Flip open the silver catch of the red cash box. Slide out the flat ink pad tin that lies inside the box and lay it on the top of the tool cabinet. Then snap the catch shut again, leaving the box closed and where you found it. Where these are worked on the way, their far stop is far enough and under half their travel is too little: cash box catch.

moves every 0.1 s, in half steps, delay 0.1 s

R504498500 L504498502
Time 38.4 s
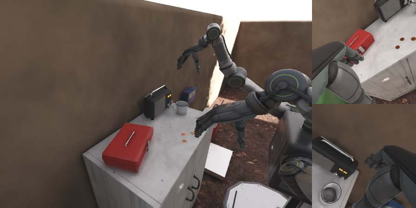C528 R551564492500600500418500557114t518487647i525624648m505625649r485625645l467623622e628574481 L554587354500600500582500443114t518513647i525376648m505376649r485375645l467377622e616568272

R504496502 L504496502
R504492502e499492497 L504490502e497492501
R504482500e498484499 L504482500e496486500
R504474500e498476499 L503472499e494476500
R504464500e499466497 L503464499e494468500
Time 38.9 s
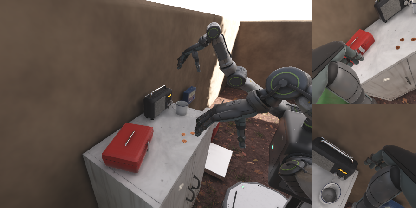C528 R551562492500600500418500557114t518487647i525624648m505625649r485625645l467623622e628573481 L554585354500600500582500443114t518513647i525376648m505376649r485375645l467377622e616566272

R504456502e499458497 L502456501e496458500
R504448502e501448498 L504448502e497448501
R506440502e505438493 L504440502e502440505
R506432500e510424487 L504432500e510434508
R504436500e509430489 L504434500e506438507
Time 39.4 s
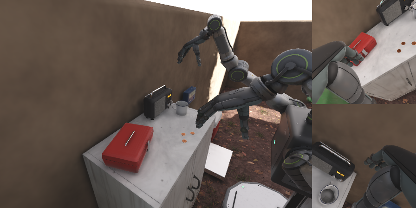C528 R551552492500600500418500557114t518487647i525624648m505625649r485625645l467623622e628563481 L554575354500600500582500443114t518513647i525376648m505376649r485375645l467377622e616557272

R504438500e506436492 L504438500e502440505
R504446500e499446497 L502444501e497446501
R504446502e499446497 L501446503e497446501
R504446502e499446497 L502444501e497446501
R504444500e502444496 L504442500e497446501
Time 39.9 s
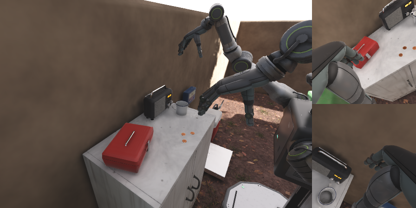C528 R551539492500600500418500557114t518487647i525624648m505625649r485625645l467623622e629550480 L554563354500600500582500443114t518513647i525376648m505376649r485375645l467377622e618545273

R504444500e499446497 L504444500e496448500
R504444500e499444497 L504444500e496446500
R504444500e502442496 L504442502e497444501
R504446502e499444497 L504444502e497446501
R506446500e498448499 L504444502e496448500
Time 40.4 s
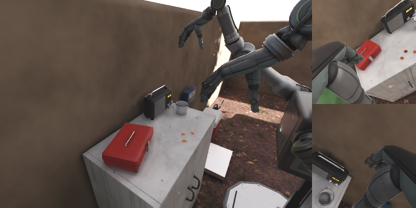C528 R551528492500600500418500557114t518487647i525624648m505625649r485625645l467623622e629538480 L554551354500600500582500443114t518513647i525376648m505376649r485375645l467377622e618533273

R506444500e501446498 L504444500e496446500
R506444500e499446497 L503444499e496446500
R504442500e502440494 L504442500e499444502
R504444502e502444496 L504444502e497446501
R504444502e502442496 L504442502e497444501
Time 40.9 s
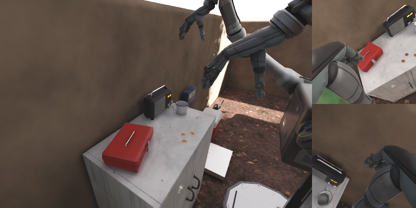C528 R551516492500600500418500557114t518487647i525624648m505625649r485625645l467623622e629527480 L554540354500600500582500443114t518513647i525376648m505376649r485375645l467377622e618522273

R506442502e502442496 L504442502e497444503
R506444500e499446497 L504444502e496446500
R506444500e499446497 L504444500e496446500
R504446500e499446497 L504444500e496446500
R504446500e500444496 L504442500e497446501
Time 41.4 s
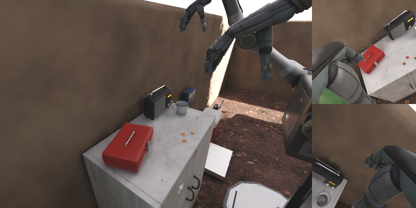C528 R551504492500600500418500557114t518487647i525624648m505625649r485625645l467623622e629515480 L554528354500600500582500443114t518513647i525376648m505376649r485375645l467377622e618510273

R504446500e500444496 L504444502e497446501
R506446500e499446497 L504446502e496448500
R506444500e501444498 L504444502e496446500
R506442502e502442496 L504442500e497444501
R504444502e499444497 L504442500e496446500
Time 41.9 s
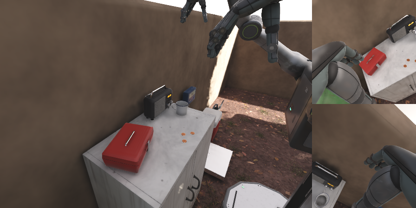C528 R551493492500600500418500557114t518487647i525624648m505625649r485625645l467623622e629504480 L554517354500600500582500443114t518513647i525376648m505376649r485375645l467377622e618499273

R506444500e499444497 L504442500e496444500
R506444500e500444496 L504442502e497444503
R506446500e500444496 L504444502e497446503
R506450500e498452499 L504450502e492452499
R506458500e491464507 L504458500e483462493
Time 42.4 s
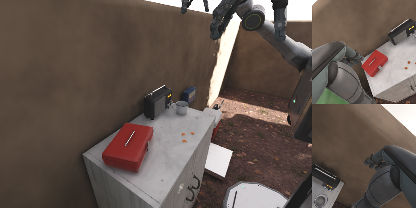C528 R551482492500600500418500557114t518487647i525624648m505625649r485625645l467623622e629492480 L554505354500600500582500443114t518513647i525376648m505376649r485375645l467377622e618487273

R504468500e491474505 L504466500e483470493
R502478501e495480502 L504476500e488478497
L504486502
hold
R508496501
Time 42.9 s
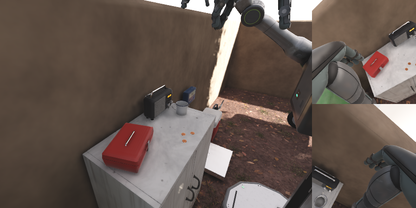C528 R551476492500600500418500557114t518487647i525624648m505625649r485625645l467623622e628487482 L554500354500600500582500443114t518513647i525376648m505376649r485375645l467377622e616481272

hold
hold
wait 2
L503498499
L501500498
L494506498
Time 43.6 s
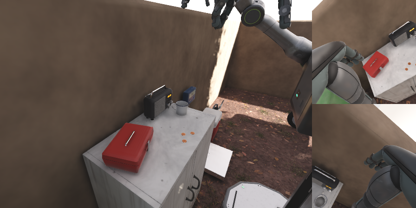C528 R551476492500600500418500557114t518487647i525624648m505625649r485625645l467623622e628487482 L554500354500600500582500443114t518513647i525376648m505376649r485375645l467377622e616480272

L488512497
L480518496
L474524494497498501500
L468528493
L462534493497498501500
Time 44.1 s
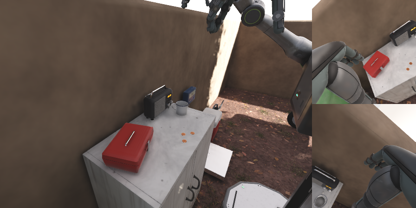C528 R551476492500600500418500557114t518487647i525624648m505625649r485625645l467623622e628487482 L550503353500600500582500443114t518513647i525376648m505376649r485375645l467377622e611484271

L457540493497498501500
L453546494
L448552494497498501500
L445556497498498504500
L444560501498496504500
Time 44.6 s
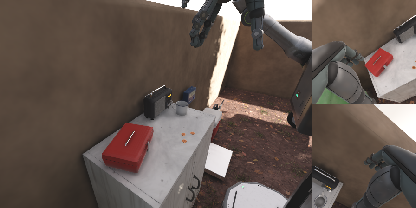C528 R551476492500600500418500557114t518487647i525624648m505625649r485625645l467623622e628487482 L540512352500600498583499444114t518513647i525376648m505376649r485375645l467377622e600493270

L444562505
L443566507498496504500e435566506
L446568510498496504500e432582509
L445570512500496504500e424590512
L446570515500496504500e429590516
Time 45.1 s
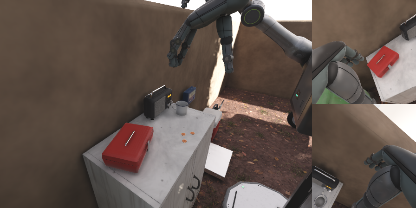C528 R551476492500600500418500557114t518487647i525624648m505625649r485625645l467623622e628487482 L527525353499600498585500447114t518513647i525376648m505376649r485375645l467377622e585507270

L447570517502494505500e431592519
L452570521502494505500
L458568524502494505500
L461564525503494503500
L465560527503494503500
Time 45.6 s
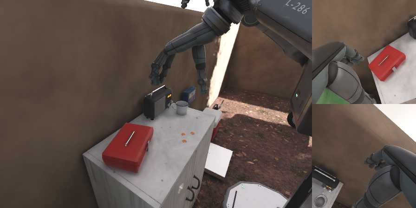C528 R551476492500600500418500557114t518487647i525624648m505625649r485625645l467623622e628487482 L515541357496600499587503450114t518513647i525376648m505375649r485375645l467377622e572525274

L469556528505494504500
L473554528
L477548525503496503500
L481542525503496503500
L485536522503494503500
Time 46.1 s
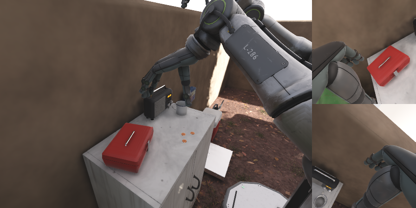C528 R551476492500600500418500557114t518487647i525624648m505625649r485625645l467623622e628487482 L508553363494600502588506453114t518513647i525376648m505375649r485375645l467377622e563541279

L488530519503496503500
L491524516503496503500
L495518513
L499510508502498501500
L500504504
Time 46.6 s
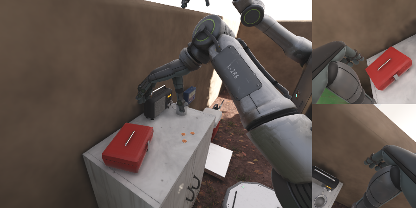C528 R551476492500600500418500557114t518487647i525624648m505625649r485625645l467623622e628487482 L504560367492600503590508456114t518513647i525376648m505375649r485375645l467377622e559550283

hold
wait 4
L506496500
L508494501
hold
hold
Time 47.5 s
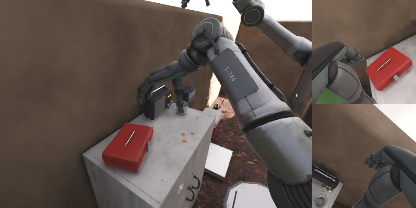C528 R551476492500600500418500557114t518487647i525624648m505625649r485625645l467623622e628487482 L504561367492600504590508457114t518513647i525376648m505375649r485375645l467377622e559552284

hold
L499524508499496502500t500499500i500501500m500501500r500501500
L493552517501494503500t500496501i500504501m500504500r500504500l500503502
L489574526500492504500t500493501i500507501m500508500r500507500l500505503
L488580530502492505500t500491501i500509500m500510500r500510500l500508504
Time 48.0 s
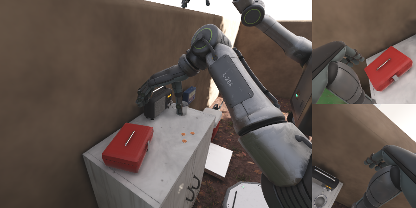C528 R551476492500600500418500557114t518487647i525624648m505625649r485625645l467623622e628487482 L503566369492600504591509459114t518510648i525379649m505378649r485378645l467379623e558555285

L488580530502492505500t500490500i500510500m500511500r500511500l500508504
L488580530502490505500t500489500i500510500m500511500r500511500l500509504
L490578529500490504500t500490500i500510500m500511500r500510500l500508503
L490580529500490504500t500490500i500511500m500511500r500510500l500509502
L488580530500492504500t500489500i500511500m500510500r500511500l500510501
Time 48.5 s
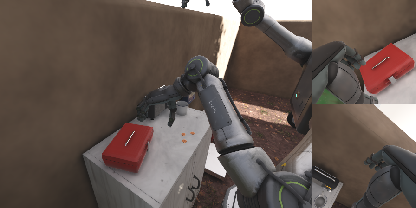C528 R551476492500600500418500557114t518487647i525624648m505625649r485625645l467623622e628487482 L500583375488599504593513465081t518494648i525395649m505395649r485394645l467393630e557575293

L488580530500492504500t500490500i500511500m500511500r500511500l500510500
L488580530500490504500t500490500i500510500m500506500r500510500l500509500
L489578528502490505500t500497500i500505500m500505500r500505500l500504500
L489580528502490505500t500498500i500503500m500504500r500503500l500503500
L489574526500492504500t500497500
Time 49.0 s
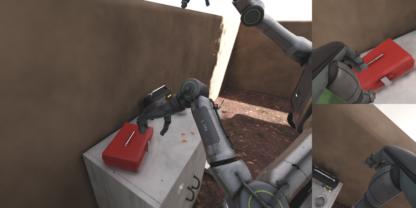C528 R551476492500600500418500557114t518487647i525624648m505625649r485625645l467623622e628487482 L497600381485599505595516472055t518482648i525409649m505407649r485408645l467406630e559596304

L494552519500494504500i500503500m500501500
Lt501486498i500508499m500503499r500501500
Lt500499500i500500499m500501500
L504498502i500497500
Lm500499501
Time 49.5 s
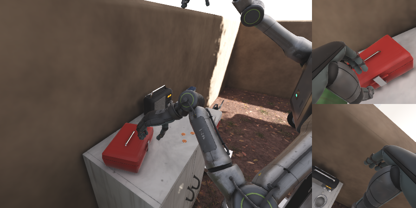C528 R551476492500600500418500557114t518487647i525624648m505625649r485625645l467623622e628487482 L495609384483598504595518475044t519474648i525414649m505411649r485410645l467407630e563607311

Lm500499500
L488500508499500497500
L461506521497500492500
L439512533497500486500
L428518539496500483500
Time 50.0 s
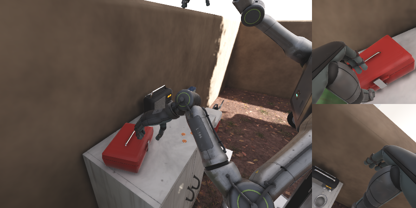C528 R551476492500600500418500557114t518487647i525624648m505625649r485625645l467623622e628487482 L491610386485599504596515475050t518478648i525410649m505410649r485410645l467407630e562607313

L435522536497500486500
L455528525497500492500
L478534512
L494536504
L502530501
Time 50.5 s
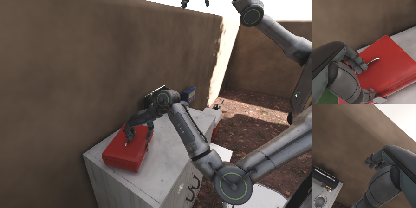C528 R551476492500600500418500557114t518487647i525624648m505625649r485625645l467623622e628487482 L481616392494600501596506474050t518478648i525410649m505410649r485410645l467407630e557607327

hold
hold
hold
hold
Lt500503500
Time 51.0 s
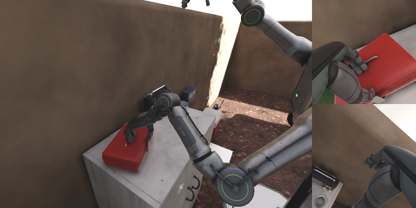C528 R551476492500600500418500557114t518487647i525624648m505625649r485625645l467623622e628487482 L481619392493600502596507474048t518477648i525410649m505410649r485410645l467407630e558610328

L504506500t500504500i501499500m500499500r500499500l500499500
L508512497501502503500t500509500i501494500m500495500r500495500l500495500
L513518495502502505500t500514500i501489500m500490500r500492500l500492500
L520520493501502507500t500519500i500486500m500486500r500490500
L525522491501500507500t500522500i500492500m500491500l500496500
L520520493t500506500r500497500l500497500
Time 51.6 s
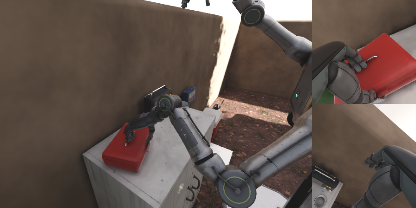C528 R551476492500600500418500557114t518487647i525624648m505625649r485625645l467623622e628486481 L482619391490599503596510474067t518487648i525401649m505402648r485402645l467400630e560611326

Lt500497500m500498501
Lt500487500i499506500m500503501
Lt501475499i499514500m500508501
Lt502463494i499522499m500512500
Lt500507500i500503500m500504501
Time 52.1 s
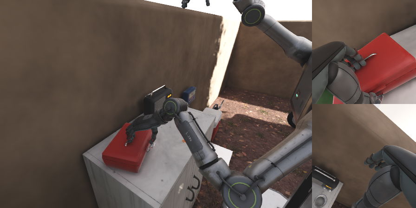C528 R551476492500600500418500557114t518487647i525624648m505625649r485625645l467623622e628486481 L483620391486599504595515474068t518482648i525397649m505396648r485399645l467397630e562613324

L509514495500500500500t499521501i500498500m500500501r500498500l500498500
L513512495504500512500t499527501i500496500m500497501
L518512492505500524500t500511500m500497501
L525508491509500532500t500502500i500498500
L532508490510500534500m499499501
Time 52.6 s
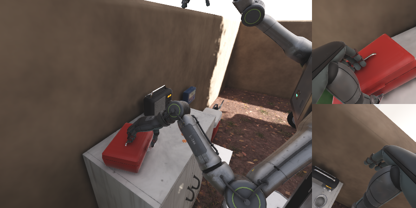C528 R551476492500600500418500557114t518487647i525624648m505625649r485625645l467623622e628486481 L484621391478597506594522474078t518493648i525398649m505397649r485397645l467395630e566616321

L537506489511500537500i500501500
L538508492511500537500t500498500i500501500m500501500
L537510494510500539500t500498500
L536506508509500536500
L533500535509500532500
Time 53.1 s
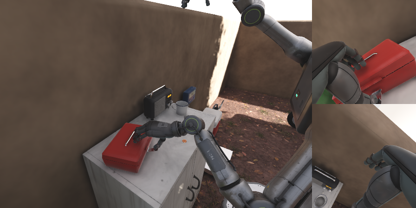C528 R551476492500600500418500557114t518487647i525624648m505625649r485625645l467623622e628486481 L489622389454588512585548477076t518491648i525398649m505397649r485397645l467395630e580627313

L514498549507500525500t500501501
L482506544t501503501
L456508527
L446506515
L458494507
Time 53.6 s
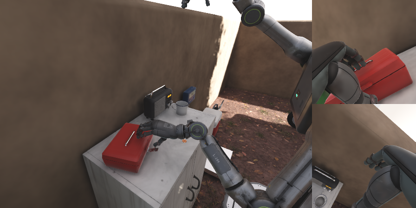C528 R551476492500600500418500557114t518487647i525624648m505625649r485625645l467623622e628486481 L489623396441579516576561479076t518491648i525398649m505397649r485397645l467395630e588636321

L474482505
L490466504
L497454503t500497499
L494442504500500500500
L487430505499500497500t500493500
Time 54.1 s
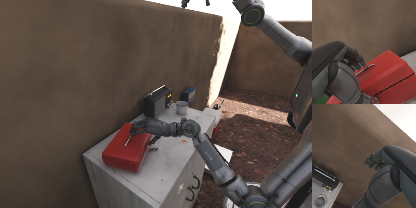C528 R551476492500600500418500557114t518487647i525624648m505625649r485625645l467623622e628486481 L482620397441579516576561479081t518496648i525398649m505397649r485397645l467395630e583633323

L480422507499500493500
L470414509497500490500t499493500
L461412512496500490500t499493500
L453414513496500490500
L458430513497500492500
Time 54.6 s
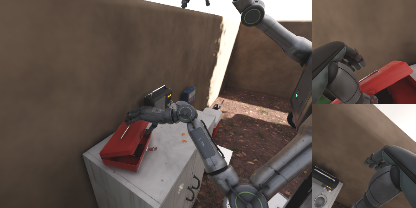C528 R551476492500600500418500557114t518487647i525624648m505625649r485625645l467623622e628486481 L477605398445582515579557479077t518492648i525398649m505397649r485397645l467395630e570622324

L474454506
hold
L500492500
hold
hold
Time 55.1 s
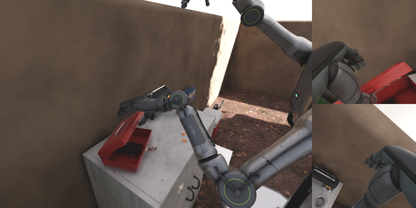C528 R551476492500600500418500557114t518487647i525624648m505625649r485625645l467623622e628486481 L472596400448584514581554478074t518490648i525398649m505397649r485397645l467395630e562614328

L487480505500498500500t500498500i500502500m500502500r500502500l500501500
L469462511499496497500t500499500i500506500m500505500r500505500l500504500
L450444516498496495500i500509500m500508500r500508500l500507500
L440442519499496493500t500499500i500510500m500510500r500510500l500509500
L431446519498498488500i500511500m500511500r500511500l500510500
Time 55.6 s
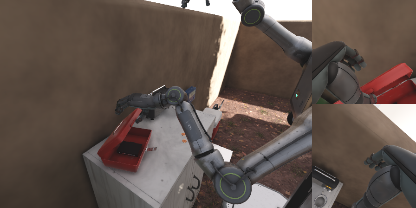C528 R551476492500600500418500557114t518487647i525624648m505625649r485625645l467623622e628486481 L467592401449585513582553479069t517490648i525403649m505402649r485402645l468399630e558610331

L429454520496500488500t501499500i500511500m500511500r500511500l500510500
L434472518497500490500i500511500m500511500r500511500l500510500
L441492517t501495500i500501500m500500499r500505500l500506500
L446504515t501483499i500503499m500500499
L449508514t502469496i500509497m500502498
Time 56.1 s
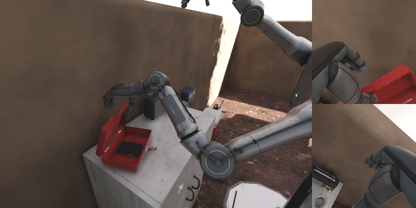C528 R551476492500600500418500557114t518487647i525624648m505625649r485625645l467623622e628487482 L453585405456589511586546478053t518489648i525418649m505417649r485418645l468414630e548598342

L454506511t503462491i499516495m500508497
L464504509t503467490i499519495m500513497r500503500l500503500
L478502506t502478492i499515496m500514498r500504500l500504500
Lt501486496i500516496m500511499r500509500l500509500
Li500519495m500509499r500511500l500511500
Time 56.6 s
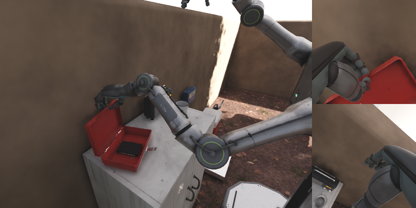C528 R551476492500600500418500557114t518487647i525624648m505625649r485625645l467623622e628487482 L443587407456589511586546479006t520452641i524429647m505427646r485420645l468417630e546594347

Lt500490497i500516496m500508499r500512500l500512500
Lt500496499i499513497m500506499r500509500l500509500
Lt499502501i499508498m500503500r500503499
L506490500t500499500i500504499m500501500r500500499l500499500
L512468498i501499500m500499500r500498500l500496500
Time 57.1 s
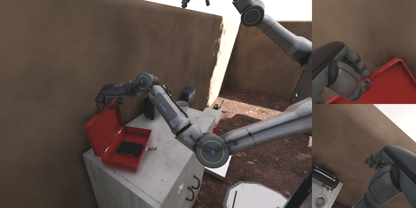C528 R551476492500600500418500557114t518487647i525624648m505625649r485625645l467623622e628487481 L443586407455589511586546479007t520456644i524432648m504431648r485430646l468432630e546594348

L523456492498508499500i501498500m500498500r500498500l500495500
L534460481492522499500t500497499i500498500m500498500r500498500
L543478470486536497500t500504501i500495500m500495500r500496500l500495500
L544492466485544494500t499512503i500490501m500491501r500490500l500491500
L542500466485546494500t499517504i500487501m500488501r500487499l500487500
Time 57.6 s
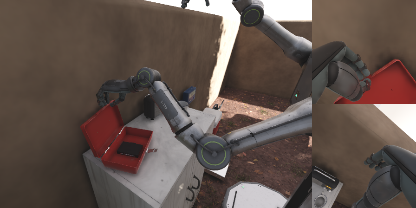C528 R551476492500600500418500557114t518487647i525624648m505625649r485625645l467623622e628487481 L447581405457589512584544469009t520455644i525429648m504428648r485427645l468426630e545591342

L540506471485546494500t499518503i500486501m500487501r500487499l500486499
L539514475485546494500t499517501i500488500m500488500r500488499l500487499
L534522480486546492500t499515501i500488500m500488500r500489500l500488500
L531530482486546492500t499513500i500489500m500489500r500489500l499488500
L528540485486546492500t500512500i500489500m500489500r500489500l500492501
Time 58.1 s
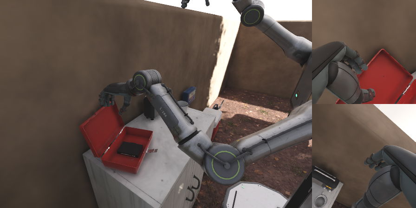C528 R551476492500600500418500557114t518487647i525624648m505625649r485625645l467623622e628487482 L455583399465593514570536438053t518480648i525409649m504409649r485408644l468406630e546587328

L524546488485546494500t500512500i500489500m500489500r500489500l500490499
L520552493485546494500t500512500i500489500m500489500r500489500l500490498
L519554495483546493500t500511500i500489500m500489500r500489500l500490497
L520556498483546493500
L520556498483546493500t500502500
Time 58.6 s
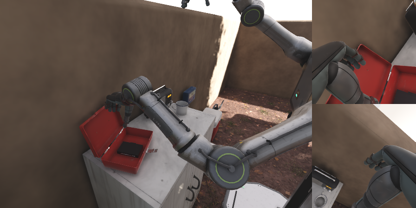C528 R551476492500600500418500557114t518487647i525624648m505625649r485625645l467623622e628487482 L460594397474596514546525415090t518499648i525391650m504391649r485390645l467389628e546586325

L520556498485544494500
L519556497485544494500
L519556497485544494500
L520556498483546493500
L520558498483546493500
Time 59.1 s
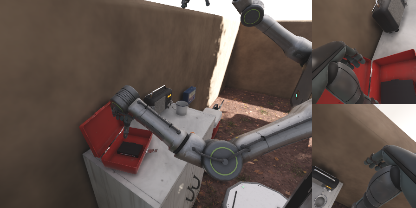C528 R551476492500600500418500557114t518487647i525624648m505625649r485625645l467623622e628487482 L463606396483598510516513402096t518501648i525388650m504388649r485387645l467386627e544585331

L520556499483546493500
L520558499485544494500
L518544499487536495500
L513526499493522497500
hold
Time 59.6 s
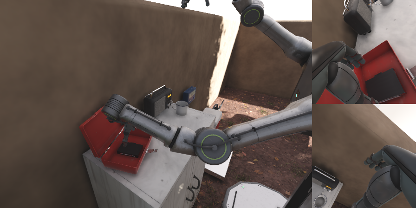C528 R551476492500600500418500557114t518487647i525624648m505625649r485625645l467623622e628487482 L467619395489599504484502401096t518501648i525388650m504388649r485387645l467386627e542583342

hold
hold
hold
L503518497500504500500
L502538494499508502500
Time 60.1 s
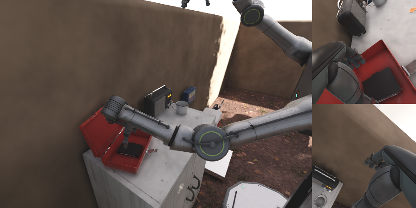C528 R551476492500600500418500557114t518487647i525624648m505625649r485625645l467623622e628487482 L467620395490599502480500402096t518501648i525388650m504388649r485387645l467386627e541582344

L503556493500510500500
L504560491500510500500
L503560493500508500500
L504556495
L505544498
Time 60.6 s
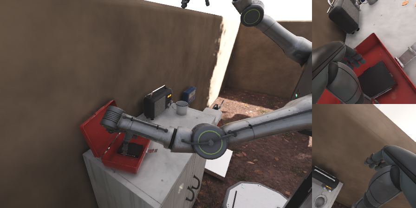C528 R551476492500600500418500557114t518487647i525624648m505625649r485625645l467623622e628487482 L467631393491600503474501404096t518501648i525388650m504388649r485387645l467386627e542583347

L506530500
hold
hold
hold
L504502500497500501500
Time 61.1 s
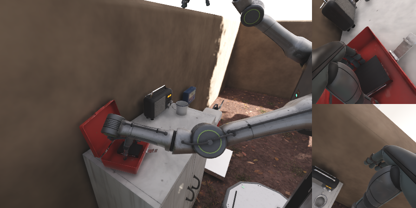C528 R551476492500600500418500557114t518487647i525624648m505625649r485625645l467623622e628487482 L467638393490599504473501404096t518501648i525388650m504388649r485387645l467386627e542584348

hold
Li500500499
hold
Lt500497500i500502500m501503500r501504500
L506500500t500493500i500506501m501507500r501507500l500503501
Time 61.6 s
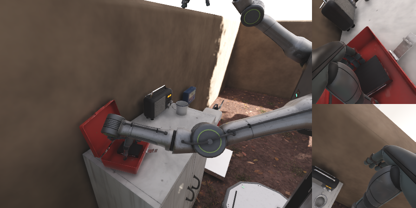C528 R551476492500600500418500557114t518487647i525624648m505625649r485625645l467623622e628487482 L467638393490599503473501404096t518501648i525387649m504388649r485387645l467386627e542583349

Lt500490500i500510501m500510500r500510500l500506502
Lt500489500i500513500m500511500r500511500l500507503
Lt500489500i500513500m500511500r500511500l500508502
Lt500489500i500512500m500511500r500510500l500509501
Lt500502500i500512501m500499500r500505500l500510500
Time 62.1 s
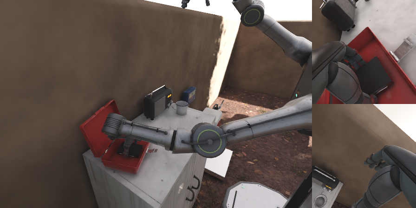C528 R551476492500600500418500557114t518487647i525624648m505625649r485625645l467623622e628487482 L467637394490599503473500404073t517490648i525397649m505401649r485402645l468396630e542584349

L503502497t501497500i500503500m500499499r500501500l499504500
Lt501491500i500503500m500500499
Lt501486500i500505500m500503500r500501500
L505492498t500488500m500503500r500502500
L505474498t500488499i500510500m500506500r500503500l500503500
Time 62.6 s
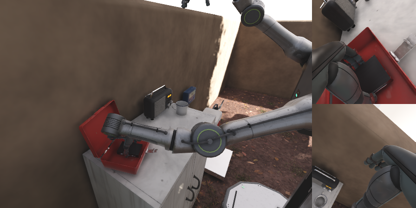C528 R551476492500600500418500557114t518487647i525624648m505625649r485625645l467623622e628486481 L467637393490599503473500404069t518487648i525399649m505401649r485404645l467402630e542583349

L504444500500492500500
L504410502500478500500t500488499m500506499
L510396506500466500500t500486499i500507500m500504499r500503500
L521410524499458502500
L534434544499454502500
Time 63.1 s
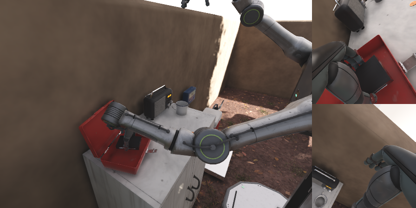C528 R551476492500600500418500557114t518487647i525624648m505625649r485625645l467623622e628487482 L467624394490599501485500401068t518488648i525402649m505403649r485405645l467404630e542584343

L546464567500452500500
L552484578502452501500
L556494584503452499500
L558496585502452501500
L559496587502452501500
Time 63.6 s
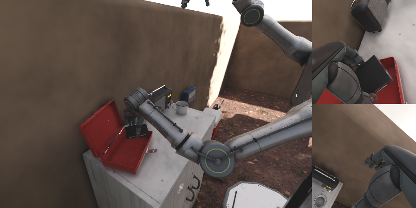C528 R551476492501600500418500557114t518487647i525624648m505625649r485625645l467623622e628486482 L476618408490599497520499402068t518488648i525402649m505403649r485405645l467404630e547595340

L559496587502452501500t499486499
L557496586502452501500
L556496584501452498500
L555500581500452500500
L553502576500452500500
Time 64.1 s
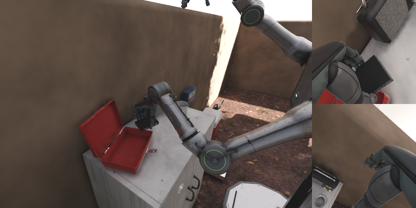C528 R551476492500600500418500557114t518487647i525624648m505625649r485625645l467623622e628486481 L488618425491599494553500415068t518488648i525402649m505403649r485405645l467404630e554607352

L551508566500452500500
L544514555500452500500
L540522540500452500500
L535528530500454500500
L532532522497454501500
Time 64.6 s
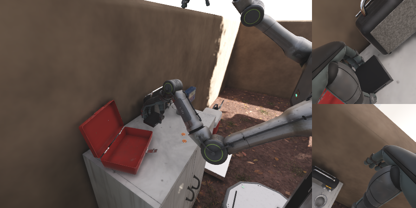C528 R551476492500600500418500557114t518487647i525624648m505625649r485625645l467623622e628486481 L497622437494600492580500439068t518488648i525402649m505403649r485405645l467404630e563616370

L532536517497452501500
L529540514497452501500
L526546511500456500500
L518556508500470500500
L513562505
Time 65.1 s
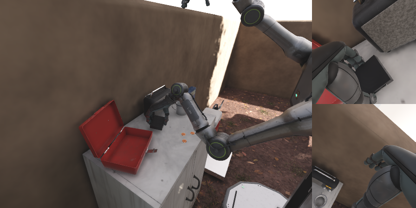C528 R551476492500600500418500557114t518487647i525624648m505625649r485625645l467623622e628486481 L503630440497600491595500470068t518488648i525402649m505403649r485405645l467404630e574623382

L508552501t498486499r501503499
L504534500
hold
hold
L502506501498500499500
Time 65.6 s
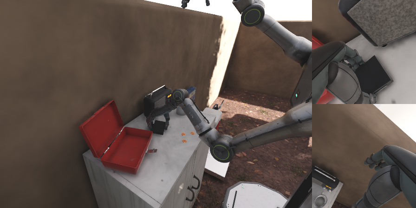C528 R551476492500600500418500557114t518487647i525624648m505625649r485625645l467623622e628486481 L504638441497600491596500473068t517488648i525402649m505403649r486405644l467404630e580628383

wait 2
Lt500487499i500505500r500502500
Lt500494500i500502500m500501500r500501500
Lt501500500i500499500m500499500r500499500
Lt500501500l500499500
Li500498500m500499500r500499500
Lm500498500r500498500l500498500
Lt500501500i500496500m500497500r500497500l500497500
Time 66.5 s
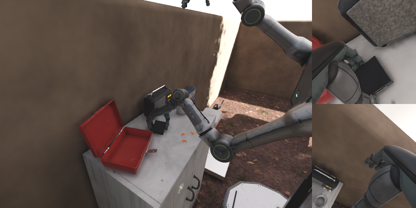C528 R551476492500600500418500557114t518487647i525624648m505625649r485625645l467623622e628486481 L504638441496599490596501474071t517491648i524403649m505403649r485404644l467404630e580628384

Lt500505500i501491500m500493500r500493500l500494500
Lt501509500i501486500m500490500r500488500l501490499
L503504499t501511500i501481500m500488500r500486500l501489498
Lt501506500i501482499l500492498
Li501487499l500494498
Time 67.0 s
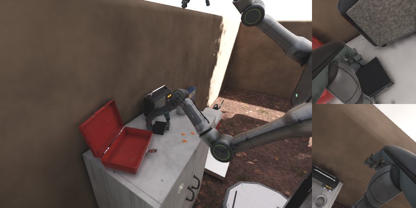C528 R551476492500600500418500557114t518487647i525624648m505625649r485625645l467623622e628486481 L504639441497599490596501473095t517502648i525387649m505390649r485389644l468391629e580628384

Lt500499500i501494499l499496498
L504488500t501497501i500503501m500500501
L504468500t501490501i499510502m500502500
L503434499t501482501i499514502m500505500
L503404499t501477500i499514502m500506500
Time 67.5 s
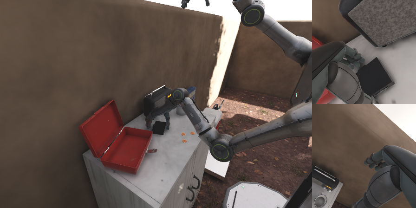C528 R551476492500600500418500557114t518487647i525624648m505625649r485625645l467623622e628486481 L504636441497599490596500473091t518496649i525385650m505389649r485387644l468390628e579627384

L502410501t499508499i500499499m500497500
L504442502
hold
hold
hold
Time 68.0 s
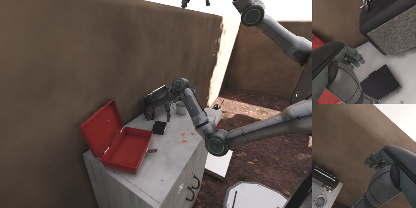C528 R551476492500600500418500557114t518487647i525624648m505625649r485625645l467623622e628486481 L504624441497599490596500473095t517500648i525387649m505387649r485387644l468390628e573621386

hold
L476466484503500508500t501499500i500503500m500503500r500503500l499503501
L452436469507500516500t501495500i500506500m500506500r500507500l499507502
L429412456511500522500t500492500i500509500m500509500r500510500l499509501
L426408454512502522500t500490500i500510500m500510500r500511500l499508499
L424406454512502522500t500489500i500511500m500511500r500511500
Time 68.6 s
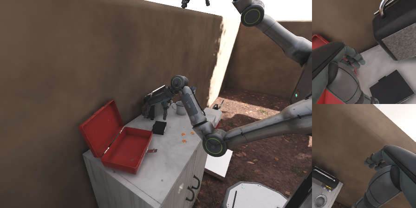C528 R551476492500600500418500557114t518487647i525624648m505625649r485625645l467623622e628486481 L497616437491599493596507473085t518496648i525393649m505393649r485394644l468399631e568618381

L424406454512502524500t500490500i500511500m500511500r500511500l500506499
L424408454512502524500t500490500i500511500m500511500r500511500l500508500
L423414451512502524500t500490500i500511500m500511500r500511500l500510500
L417422449512502522500t500490500i500511500m500511500r500511500l500511500
L414430447511500522500t500490500i500511500m500511500r500510500l500505500
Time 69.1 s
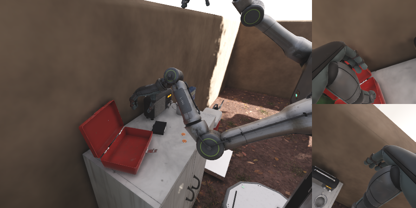C528 R551476492500600500418500557114t518487647i525624648m505625649r485625645l467623622e628486481 L479597428475597501593525473052t518481648i525410649m505410649r485411644l467411630e556608368

L408440445509500519500t500490500i500505500m500505500r500504500l500504500
L403450443508500516500t500496500i500505500m500505500r500503500
L399460441508502516500t500496500m500502500
L395468440508502516500t500496499
L394470437508500516500t501487497i500507498m500504499
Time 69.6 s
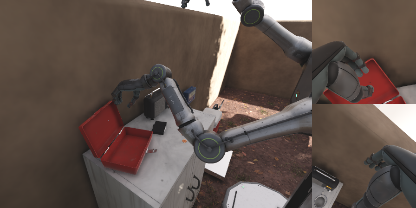C528 R551476492500600500418500557114t518487647i525624648m505625649r485625645l467623622e628487481 L458585417463593508589538475030t518470648i525422649m505421649r485421644l467418630e548597355

L400474439507500514500t500497500i500501500m500501500
L429480456504500510500t499502500i500498500
Lt499506501
L492494494m500499500
hold
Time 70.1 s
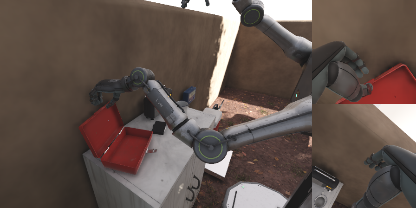C528 R551476492500600500418500557114t518487647i525624648m505625649r485625645l467623622e628487482 L439581406456589512586546476025t518466648i525422649m505423649r485421644l467418630e544588347

hold
hold
hold
hold
L504498502
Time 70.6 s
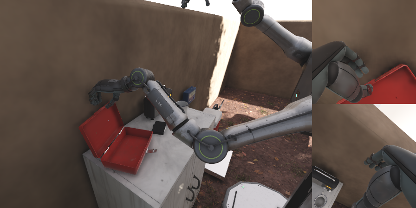C528 R551476492500600500418500557114t518487647i525624648m505625649r485625645l467623622e628487482 L439580406455589512585546476027t518467648i525422649m505422649r485421644l467418630e544588347

hold
hold
L499522502500498500500
L497546503
L497554503
L499538502
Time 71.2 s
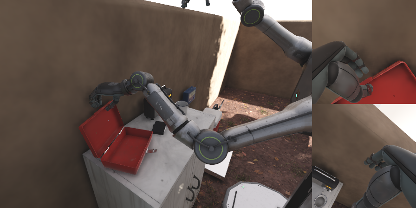C528 R551476492500600500418500557114t518487647i525624648m505625649r485625645l467623622e628487482 L438585407455589512585546476027t518467648i525422649m505422649r485421644l467418630e544590348

L505516498
L514500497
L531490493
L548484489
L568482482
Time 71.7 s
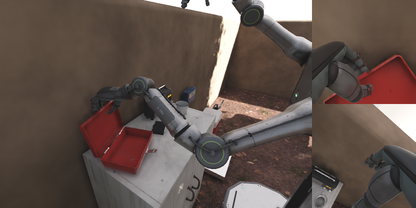C528 R551476492500600500418500557114t518487647i525624648m505625649r485625645l467623622e628487482 L440589406455588512585547476027t518467648i525421649m505422649r485420645l467418630e546594347

L582482480r500502500
L589488478501500503500m500501500
L592494477501500507500
L592508477505500515500
L587516477507500520500
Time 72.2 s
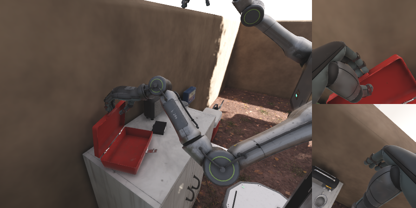C528 R551476492500600500418500557114t518487647i525624648m505625649r485625645l467623622e628486482 L457586402452587513584550477027t518467648i525421649m505422649r485422645l467418630e550600336

L564516485506500518500r500499500
L535508493
hold
L504500502
Lt500499500
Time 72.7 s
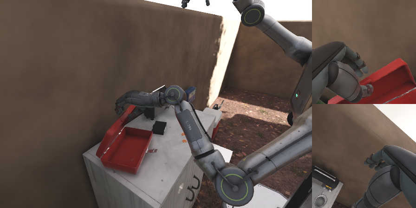C528 R551476492500600500418500557114t518487647i525624648m505625649r485625645l467623622e628486481 L466589399444582515579558479028t518468648i525421649m505422649r485421645l467418630e558609328

hold
Lt500498500
hold
L503496499
hold
hold
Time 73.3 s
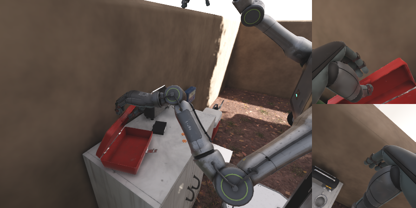C528 R551476492500600500418500557114t518487647i525624648m505625649r485625645l467623622e628486481 L466589399445582515579557479027t518467648i525421649m505422649r485421645l467418630e558609327

L516508498t500503500i500496500m500496500r500496500l500496500
L530520495t500508500i500493500m500492500r500493500l500493500
L542536492t500511500i500490500m500489500r500490500l500490500
L548548489t501514500i500489500m500489500r500489500l500490500
L546556489t501515499i500489500m500489500r500489500l500489500
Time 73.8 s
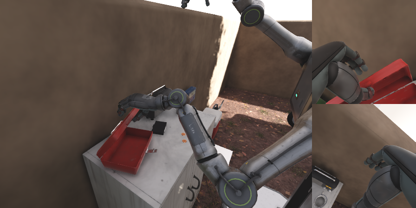C528 R551476492500600500418500557114t518487647i525624648m505625649r485625645l467623622e628486481 L470593398445582515579557479046t518477648i525413649m505413649r485412645l467410630e560611326

L543564490t501516499i500489500m500489500r500489500l500490500
L535566493499500502500t500516499i500489500m500489500r500489500l500489500
L530568495500500504500t500515499i500489500m500489500r500489500l500490499
L523564497501500507500t500513499i500489500m500489500r500489500l500491498
L516562498501500507500t500512499i500489500m500489500r500489500l500492497
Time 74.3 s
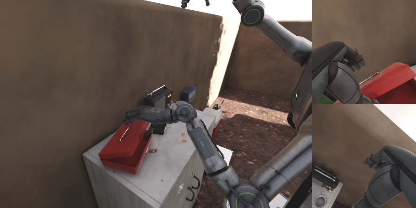C528 R551476492500600500418500557114t518487647i525624648m505625649r485625645l467623622e628486481 L477607396443581515578559479090t518503647i525395649m505395649r485395645l467392629e570622322

L512556498502500505500t500511499i500489500m500489500r500489500l500491496
L507550499t500508499i500492500m500490500r500490500l500492496
L504544500i500494500
L509540499t500499501
L529534492t500493502i500499500
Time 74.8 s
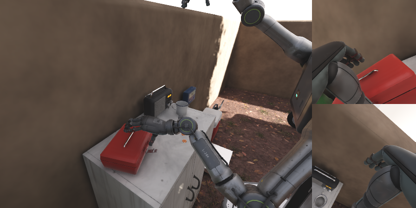C528 R551476492500600500418500557114t518487647i525624648m505625649r485625645l467623622e628486481 L479618396441579516576561480114t518518645i525380649m504380649r485380645l468384626e579630322

L554526485t500491503
L566520475
L564514470
L539508464499500497500
L511502463497500492500
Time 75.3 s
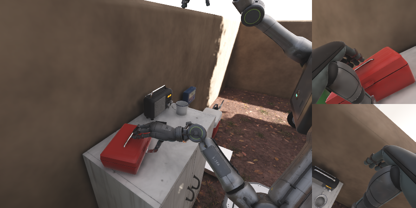C528 R551476492500600500418500557114t518487647i525624648m505625649r485625645l467623622e628486481 L489624391441579516576561480110t518509648i525380649m504380649r485379645l468384626e588635317

L482492475495500481500
L467482491491500468500t498499500
L456470508490500461500
L452464513489500459500t499498500
L451466514487500458500
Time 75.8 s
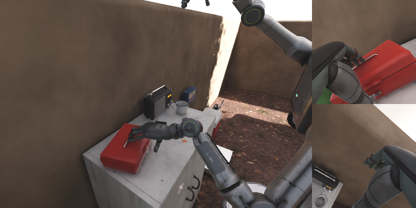C528 R551476492500600500418500557114t518487647i525624648m505625649r485625645l467623622e628486481 L485622388456589512586546477110t518509648i525380649m504380649r485379645l468384626e579626313

L453472513487500458500
L466486510489500459500
L480498507491500464500
L492504503t500501500
L499502502497500490500
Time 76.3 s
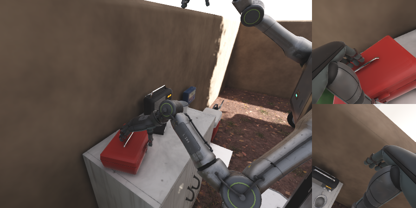C528 R551476492500600500418500557114t518487647i525624648m505625649r485625645l467623622e628487482 L478620390484599504595516475110t517508648i525380649m504380649r485379645l468384626e562612323

L504498502499500497500
Lt501499500
hold
Lm501501500
hold
Lt502490500i500503500m500499500r500507500
Lt503478501i501514502r499517502
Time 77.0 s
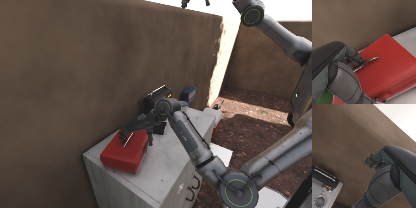C528 R551476492500600500418500557114t518487647i525624648m505625649r485625645l467623622e628487482 L477620390486599503596514474110t518508648i525380649m505380649r485379645l468383626e560611325

Lt505461501i501517502m500508500r498517502
Lt505463500i501517502m500518500r499517500
Lt504463499i502517502r498517500
Lt503461497r498517500
Li502516501m500507500r497517500
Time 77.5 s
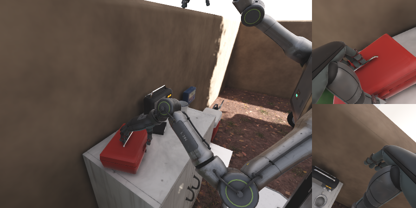C528 R551476492500600500418500557114t518487647i525624648m505625649r485625645l467623622e628486482 L477620390486599503595514474092t521498649i527388650m505388649r483391646l467384626e560611325

Li501516501
Lr499517500
hold
hold
Lt500481500i500508501m500503500r500507500l501499500
L505498498t499500500i500499500m500500501r500500499l500500501
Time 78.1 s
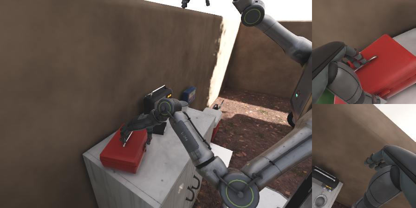C528 R551476492500600500418500557114t518487647i525624648m505625649r485625645l467623622e628486481 L478620390485599503595516474091t523496649i528387650m505388649r481395646l466384626e561612324

L507474499t500501500m500499500r500499500l500499500
L510442497
L512410498t500501500i500499500m500499499r500499501l501499499
L514388497499498497500t499505500i499496500m500495500r501494500l501499499
L519380497500498496500t497510499i498495499m500492500r501487499l502498499
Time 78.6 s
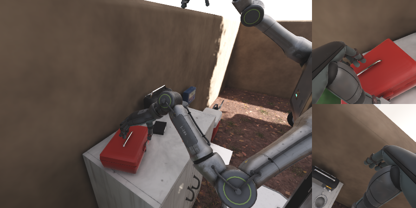C528 R551476492500600500418500557114t518487647i525624648m505625649r485625645l467623622e628486481 L479611390486599503596514474095t522498649i528385650m505386649r481393646l465383626e558607324

L519384497t497513498i498493498m500490500r501488499l502496498
L514416497t497510498i498494499r502491499
Lr502494499l500497498
L504484500r502495499l500497499
Lr501496500
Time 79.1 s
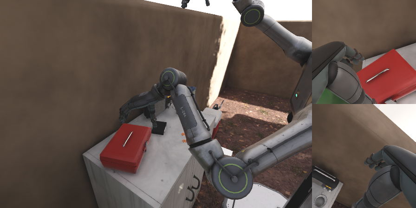C528 R551476492500600500418500557114t518487647i525624648m505625649r485625645l467623622e628487482 L481593389488599503596512475114t519513647i525376648m505375649r484378645l467379623e550595324

hold
hold
hold
hold
hold
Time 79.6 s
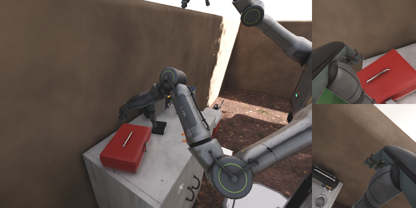C528 R551476492500600500418500557114t518487647i525624648m505625649r485625645l467623622e628487482 L481593389488599503596512475114t518513647i525376648m505375649r485375645l467379623e550595324

hold
hold
hold
hold
hold
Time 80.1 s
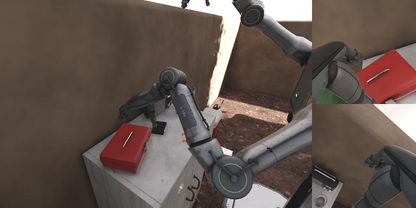C528 R551476492500600500418500557114t518487647i525624648m505625649r485625645l467623622e628487482 L481593389488599503596512475114t518513647i525376648m505375649r485375645l467379623e550595324

done
